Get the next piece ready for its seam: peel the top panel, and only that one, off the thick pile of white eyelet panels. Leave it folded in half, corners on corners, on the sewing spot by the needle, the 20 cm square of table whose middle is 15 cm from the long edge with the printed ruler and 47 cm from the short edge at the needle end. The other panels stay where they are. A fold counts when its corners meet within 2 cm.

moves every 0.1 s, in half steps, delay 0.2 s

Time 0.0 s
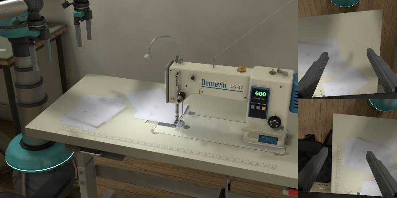C527 R393655625499600500535500594080e328605613 L423659698501600499535500594080e438607764

hold
R500506500 L500506500
R500520500e500518500 L500520500e500520500
R500536500e500536500 L500536500e500536500
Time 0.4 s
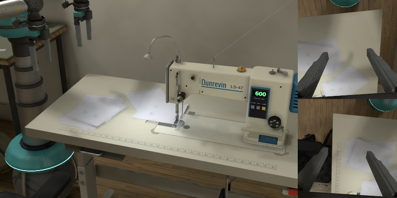C527 R393656625500600500535500594080e328605613 L423659698501600499535500594080e438607764

R500540500e500544500 L500542500e500542500
R500534500e500540500 L500534500e500536500
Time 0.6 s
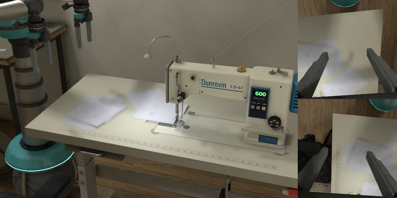C527 R393659625499600500535500594080e328607613 L423662698501600499535500594080e438609764

R500520500e500524500 L500520500e500524500
hold
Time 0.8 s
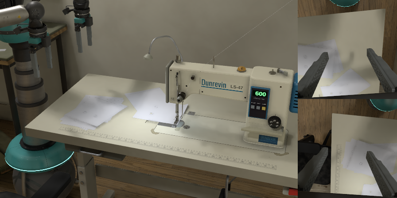C527 R392663625499600500535500594080e328612613 L423667698501600500535500594080e438614764

hold
hold
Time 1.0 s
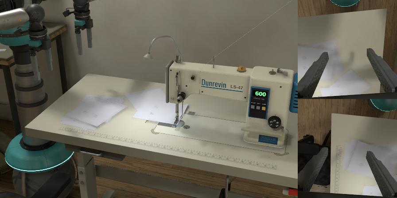C527 R393665625500600500535500594080e328615613 L423668698501600499535500594080e438617764

hold
R500502500
hold
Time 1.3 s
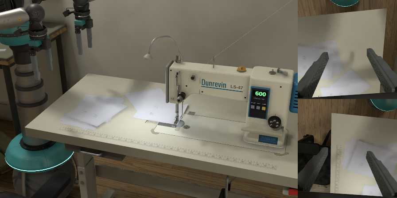C527 R393665625500600500535500594080e328615613 L423668698501600499535500594080e438617764

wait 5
R521512511500504500500
R545528523500510500500
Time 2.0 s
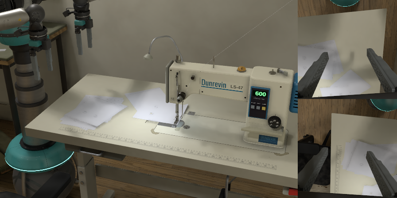C527 R393665625499600500535500594080e328615613 L423669698501600499535500594080e438617764

R564540532500514500500
R574548539500514500500
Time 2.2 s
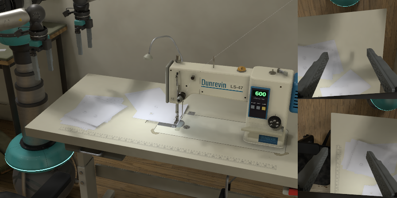C527 R394666625500600500536500593080e329615613 L423668698501600499535500594080e438617764

R580550543500516500500
R584550543500518498500
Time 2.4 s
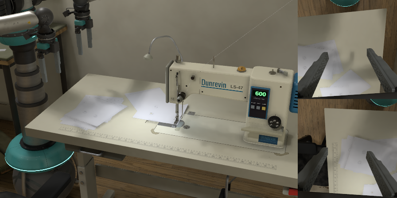C527 R401670629499600500541500591080e337616613 L423669698501600499535500594080e438617764

R584552543500518498500
R582552543500516498500
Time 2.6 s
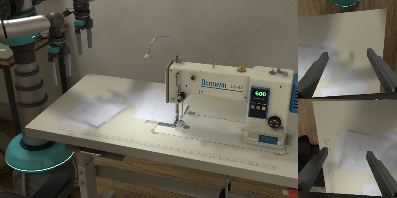C527 R410676633499600500546501589080e346618614 L423669698501600499535500594080e438617764

R580548541500516498500
R576546539500516498500e572516536
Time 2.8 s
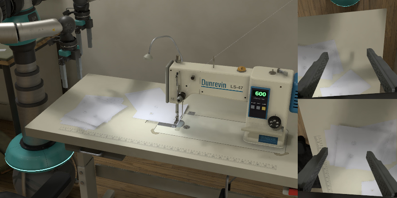C527 R419681638499600500552500585080e356621617 L423669698501600499535500594080e438617764

R560536532500512498500
R543524523500508498500
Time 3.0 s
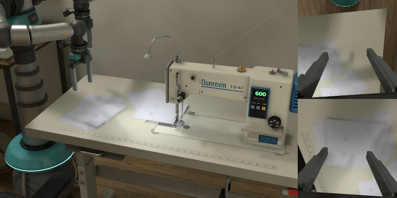C527 R428687642499600500558500582080e365623621 L423669698501600499535500594080e438617764

R521512511
R508504502
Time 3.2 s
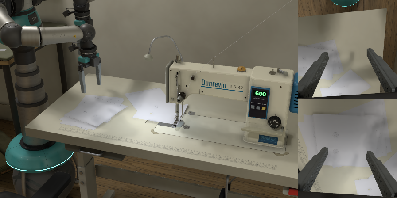C527 R435691646499600500562500579080e372625624 L423669698501600499535500594080e438617764

hold
hold
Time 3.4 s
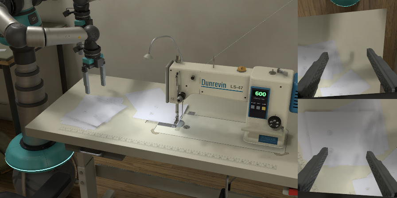C527 R438693647500600500563500578080e375626626 L423669698501600499535500594080e438617764

R498504498500500500460
R498524496
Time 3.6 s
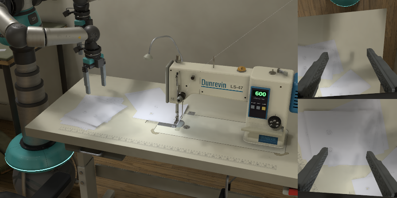C527 R438693647500600500563500578080e375626626 L423668698501600499535500594080e438617764

R498548492
R499568490
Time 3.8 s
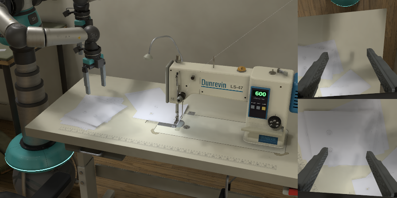C527 R438694647500600500563500578075e375626626 L423668698501600499535500594080e438617764

R497578488
R497568488
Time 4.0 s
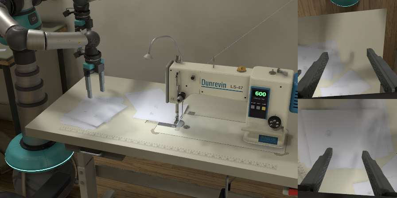C527 R438700646500600500563500578057e375628627 L423669698501600499535500594080e438617764

R498550492
R500532496
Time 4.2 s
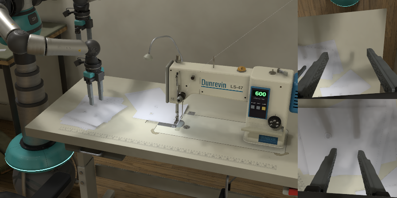C527 R437709645500600500563500578040e375632628 L423669698501600499535500594080e438617764

R500522500
R498516500
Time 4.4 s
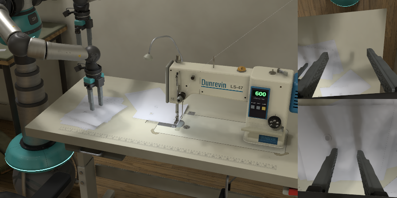C527 R437713644500600500563500578040e375635628 L423669698501600499535500594080e438617764

R500508500
R500508500
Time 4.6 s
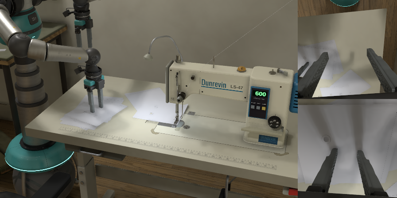C527 R437715644500600500563500578040e375636629 L423669698501600499535500594080e438617764

hold
hold
R498506500
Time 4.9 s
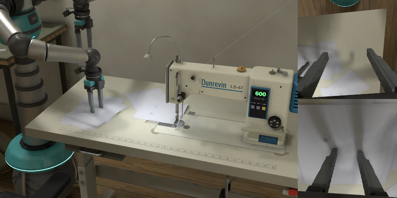C527 R437715644500600500563500578040e375636629 L423669698501600499535500594080e438617764

hold
R498504500498500502500
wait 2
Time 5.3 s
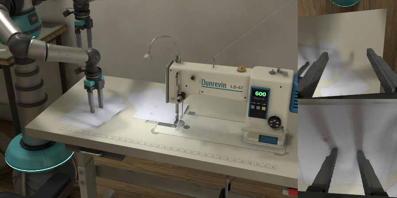C527 R437715644500600500563500578040e375636629 L423669698501600499535500594080e438617764

hold
R500504500502500500497
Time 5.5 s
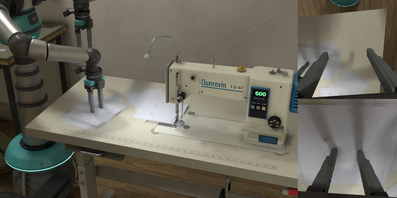C527 R437715644500600499563501578040e375636629 L423669698501600499535500594080e438617764

hold
R498506498500500500497
hold
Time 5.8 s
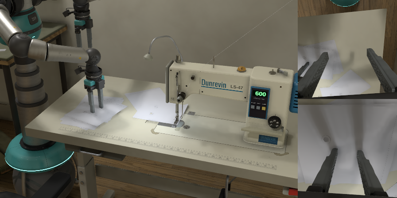C527 R437715644500600499563501578037e375636629 L423669698501600499535500594080e438617764

R498504500500502500497
hold
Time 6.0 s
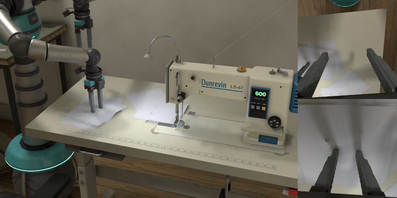C527 R437715644500600500563500578035e375636629 L423669698501600499535500594080e438617764

R500506500500500502497
hold
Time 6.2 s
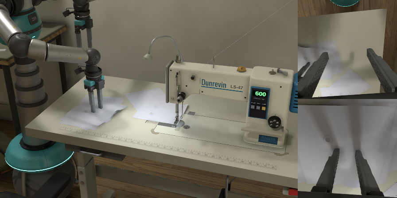C527 R437715644500600499563500578032e375636629 L423669698501600499535500594080e438617764

R498504500500500500497
hold
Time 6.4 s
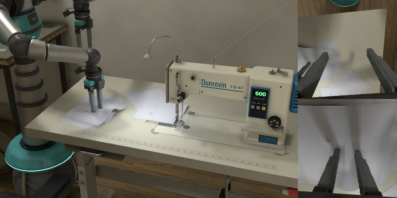C527 R437715644500600499563501577029e375636629 L423668698501600499535500594080e438617764

R498506500500500500497
hold
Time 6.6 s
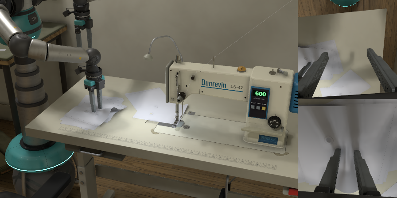C527 R437715644500600499563500578027e375636629 L423669698501600499535500594080e438617764

R498504500500500502497
hold
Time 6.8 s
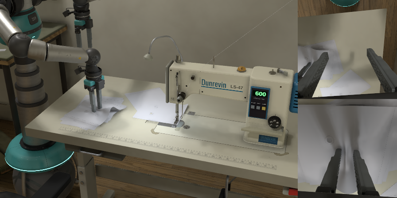C527 R437715644500600499563500578024e375636629 L423669698501600499535500594080e438617764

R500506500500500500497
hold
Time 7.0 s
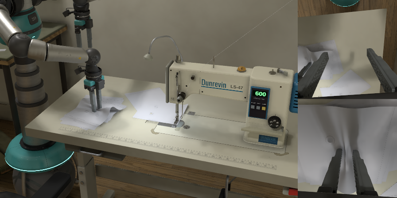C527 R437715644500600499563501578021e375636629 L423669698501600499535500594080e438617764

R498504500500500500497
hold
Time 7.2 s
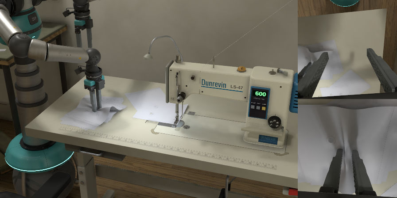C527 R437715644500600499563501578019e375636629 L423669698501600499535500594080e438617764

R498506500502500502497
hold
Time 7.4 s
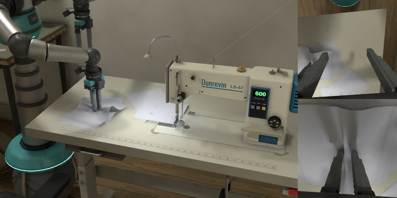C527 R437715644500600499563501578016e375636629 L423669698501600499535500594080e438617764

R498504500500500500497
hold
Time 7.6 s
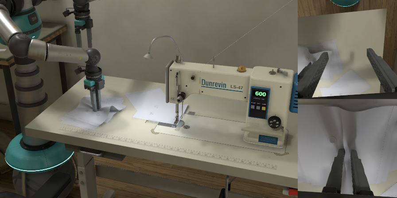C527 R437715644500600500563500578014e375636629 L423668698501600499535500594080e438617764

R498506500500500500497
hold
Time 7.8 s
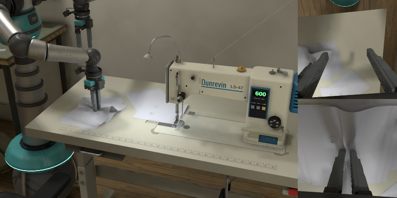C527 R437715644500600500563500578011e375636629 L423669698501600499535500594080e438617764

R500504500500500502497
hold
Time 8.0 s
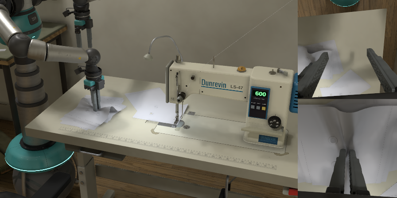C527 R437715644500600499563500578007e375636629 L423668698501600499535500594080e438617764

hold
hold
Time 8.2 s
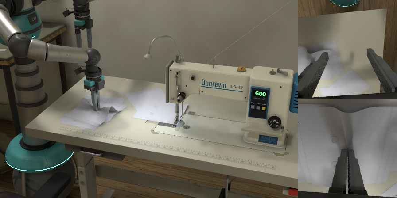C527 R437715644500600499563501578002e375636629 L423668698501600499535500594080e438617764

R498484500
R498460500
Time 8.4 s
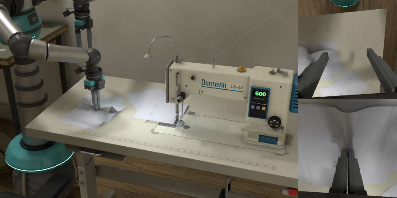C527 R437715644500600499563501578002e375636629 L423669698501600499535500594080e438617764

R500438500
R500428500
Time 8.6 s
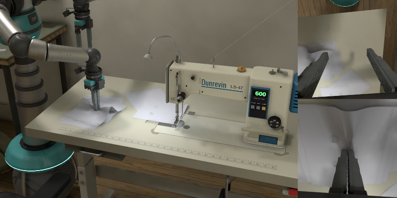C527 R437714644499600499563501578002e375636629 L423669698501600499535500594080e438617764

R500424500
R500428498
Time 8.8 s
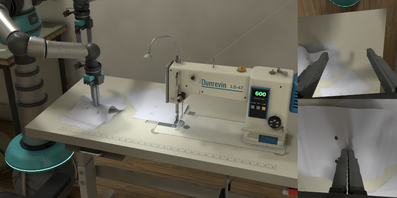C527 R437708644499600499563501578002e374633628 L423669698501600499535500594080e438617764

R500440500
R500458500e498476496
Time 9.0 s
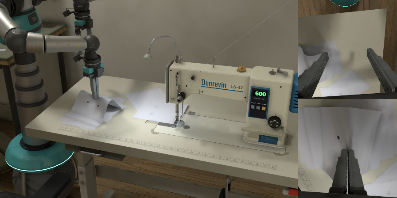C527 R437699644500600499563501578002e373630626 L423669698501600499535500594080e438617764

R500478500
hold
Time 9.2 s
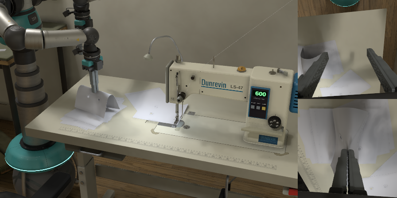C527 R437693644500600500563501578002e373627626 L423669698501600499535500594080e438617764

hold
hold
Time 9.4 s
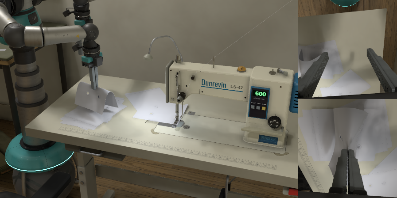C527 R437690644500600500563501578002e373625625 L423668698501600499535500594080e438617764

hold
hold
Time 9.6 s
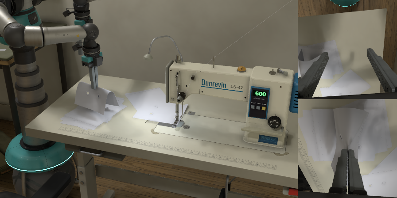C527 R437690644499600500563501578002e373625625 L423669698501600499535500594080e438617764

hold
hold
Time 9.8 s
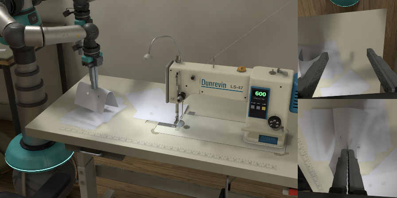C527 R437690644499600500563501578002e373625625 L423669698501600499535500594080e438617764

hold
hold
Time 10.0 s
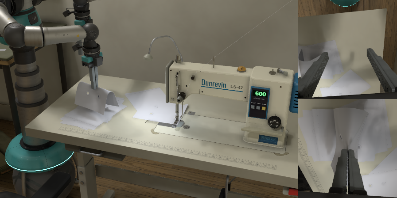C527 R437690644499600500563501578002e373625625 L423669698501600499535500594080e438617764

hold
hold
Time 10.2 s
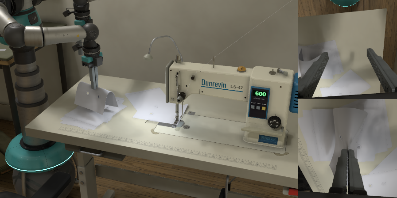C527 R437690644499600500563501578002e373625625 L423669698501600499535500594080e438617764

hold
hold
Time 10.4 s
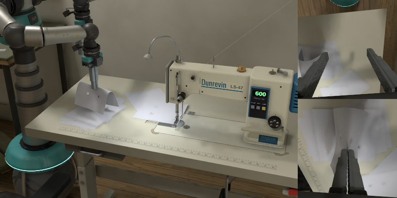C527 R437690644499600500563501578002e373625625 L423669698501600499535500594080e438617764

hold
R512500493502508494500
R527500484505516486500
R538500476505522480500
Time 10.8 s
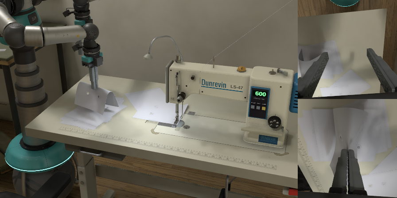C527 R437690644499600500563501578002e373625625 L423669698501600499535500594080e438617764

R546500473505526476500
R550500471508528474500
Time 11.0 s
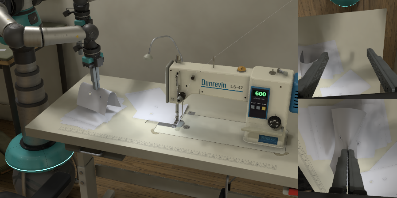C527 R440690642504600501567496574002e373626625 L423669698501600499535500594080e438617764

R552500471508528474500
R552500469508528474500
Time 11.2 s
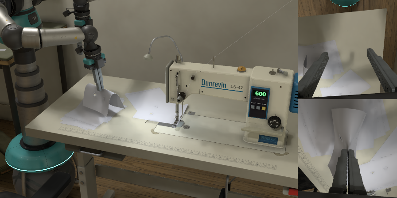C527 R445690639513599502573489567002e372626624 L423669698501600499535500594080e438617764

R552500469508528474500
R550498469508528474500
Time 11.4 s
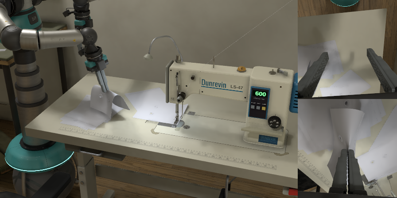C527 R450690636523597503579480558002e371628624 L423669698501600499535500594080e438617764

R550498469506528474500e498506500
R550498469506528474500e504508502
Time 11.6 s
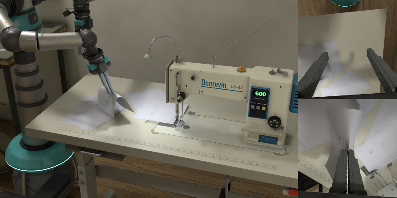C527 R456690632532595503582471549002e370629624 L423669698501600499535500594080e438617764

R550498469508526474500e506512504
R550498467508528474500e504514506
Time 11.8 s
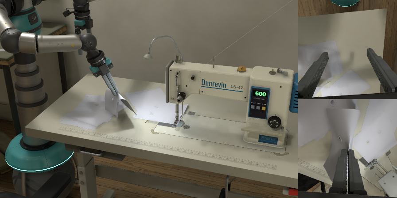C527 R461690629541591501584462539002e370630624 L423669698501600499535500594080e438617764

R548498467508528474500e508512506
R548498469508528474500
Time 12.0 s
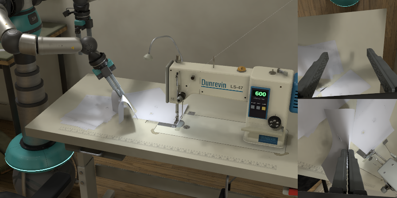C527 R467690625550587499583453530002e371631625 L423669698501600499535500594080e438617764

R548498467508528474500
R548498467508528474500
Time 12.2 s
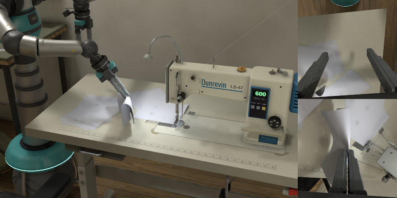C527 R472689621557582495581444519002e371632626 L423669698501600499535500594080e438617764

R548496467506528474500
R548496467506528474500
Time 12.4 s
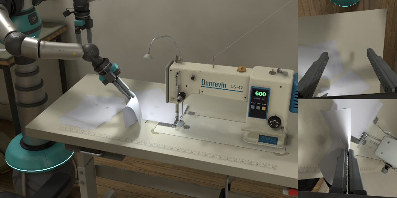C527 R477689618564576491577437509002e373634627 L423669698501600499535500594080e438617764

R546498467508528474500
R542506466507528476500
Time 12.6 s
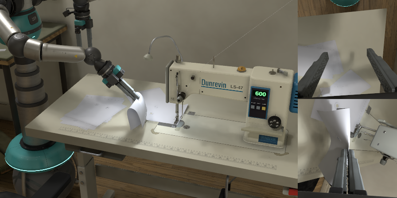C527 R483689614570570485571429500002e375636629 L423669698501600499535500594080e438617764

R532518472505524478500
R505540488503516484500
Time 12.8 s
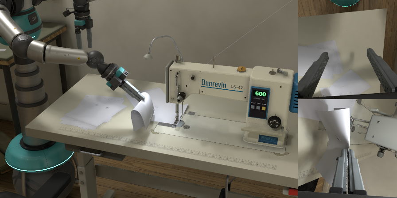C527 R488689610574564480563423490002e378639632 L423669698501600499535500594080e438617764

R478560505501508490500
R465562510
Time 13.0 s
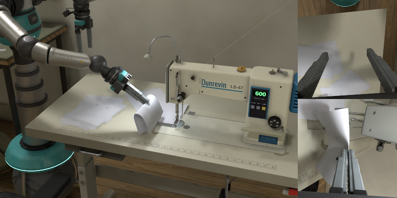C527 R492691607577558474555419483002e381641636 L423669698501600499535500594080e438617764

R467554510498500496500
R469546510498500496500e470532498
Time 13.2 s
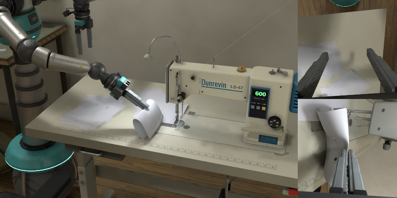C527 R489697607578555471552417481002e379646637 L423669698501600499535500594080e438617764

R469544510500500496500e470530498
R471540510500500496500e472530502
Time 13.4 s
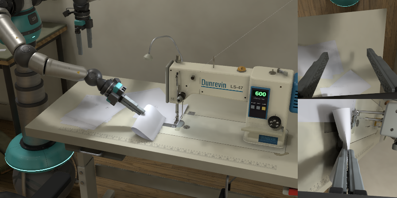C527 R486703608579554471551416482002e375651637 L423669698501600499535500594080e438617764

R475534511
R486518505
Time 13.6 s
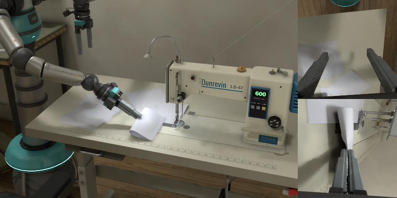C527 R482708609580553471549415482002e372654636 L423669698501600499535500594080e438617764

hold
R500502500
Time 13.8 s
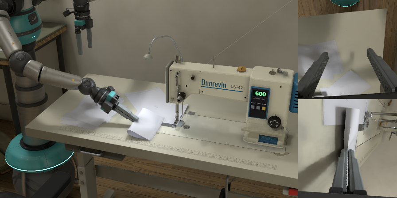C527 R480712611580552471548414482002e369657637 L423668698501600499535500594080e438617764

hold
hold
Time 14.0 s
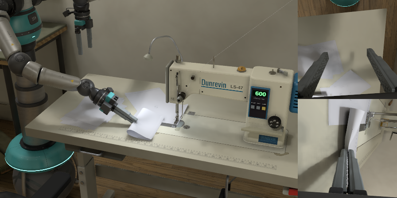C527 R479712611580552471548414482002e368658637 L423669698501600499535500594080e438617764

hold
hold
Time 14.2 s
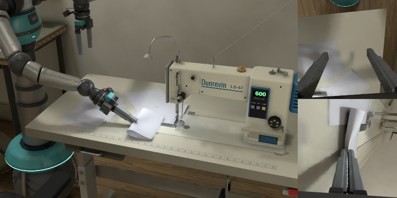C527 R479713611580552470548414482002e368658637 L423669698501600499535500594080e438617764

R502496500500500500540
R504490498500500500540
R502484498500500500540
R496480502500500500540
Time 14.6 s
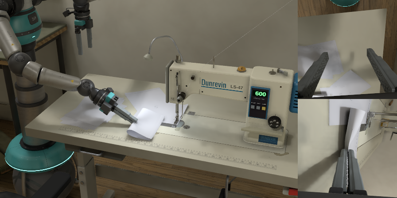C527 R479712611580552471549414482003e369658637 L423669698501600499535500594080e438617764

R486474505500500500540
R475470509500500500540
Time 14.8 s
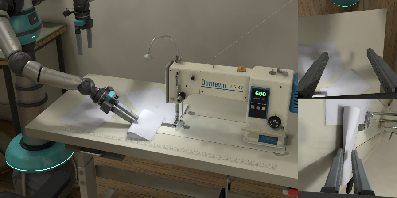C527 R479711611580552471549415482021e369657636 L423669698501600499535500594080e438617764

R467466510500500500540
R465460512500500500532
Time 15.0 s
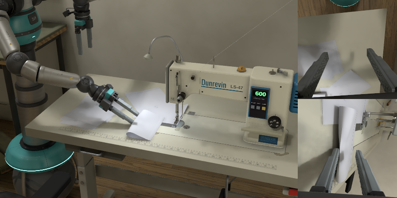C527 R478708611580552471549414482039e366656634 L423669698501600499535500594080e438617764

R463450512
R459442514
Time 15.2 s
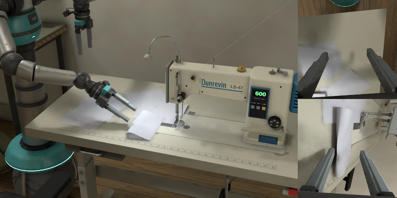C527 R475704613580552470549414482057e362656631 L423669698501600499535500594080e438617764

R459436514e458468467
R459438516e462466470
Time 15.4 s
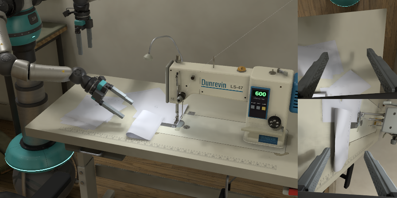C527 R471699614580552470549414482075e357654628 L423669698501600499535500594080e438617764

R469450512e471474478
R477466509e481484487
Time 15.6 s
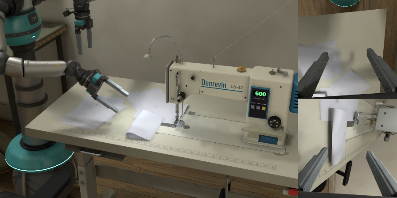C527 R466692616580552470549414482080e352651625 L423668698501600499535500594080e438617764

R490480503e490490493
Re498496498
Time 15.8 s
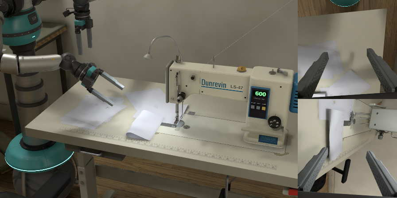C527 R462686617580552470549414482080e349648622 L423669698501600499535500594080e438617764

hold
hold
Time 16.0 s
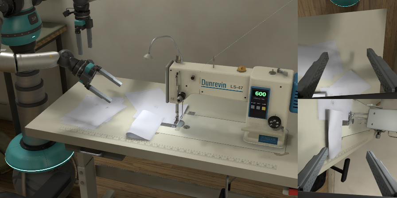C527 R461684618580552470549414482080e347647621 L423669698501600499535500594080e438617764

hold
hold
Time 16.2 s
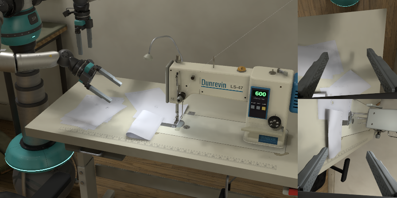C527 R461684618580552470549414482080e347647621 L423669698501600499535500594080e438617764

hold
hold
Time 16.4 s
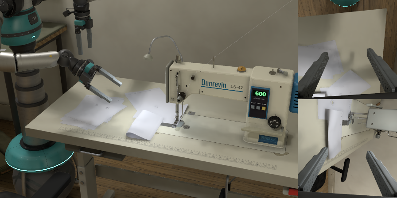C527 R461683618580552470549414482080e347647621 L423669698501600499535500594080e438617764

hold
hold
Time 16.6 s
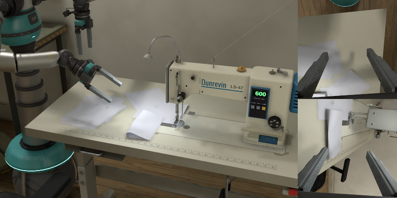C527 R461683618580552470549414482080e347647621 L423669698501600499535500594080e438617764

hold
hold
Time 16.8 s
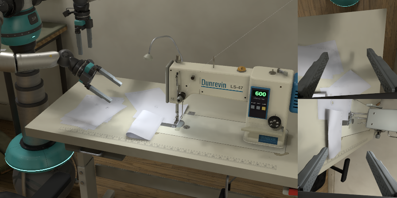C527 R461683618580552470549414482080e347647621 L423669698501600499535500594080e438617764

done
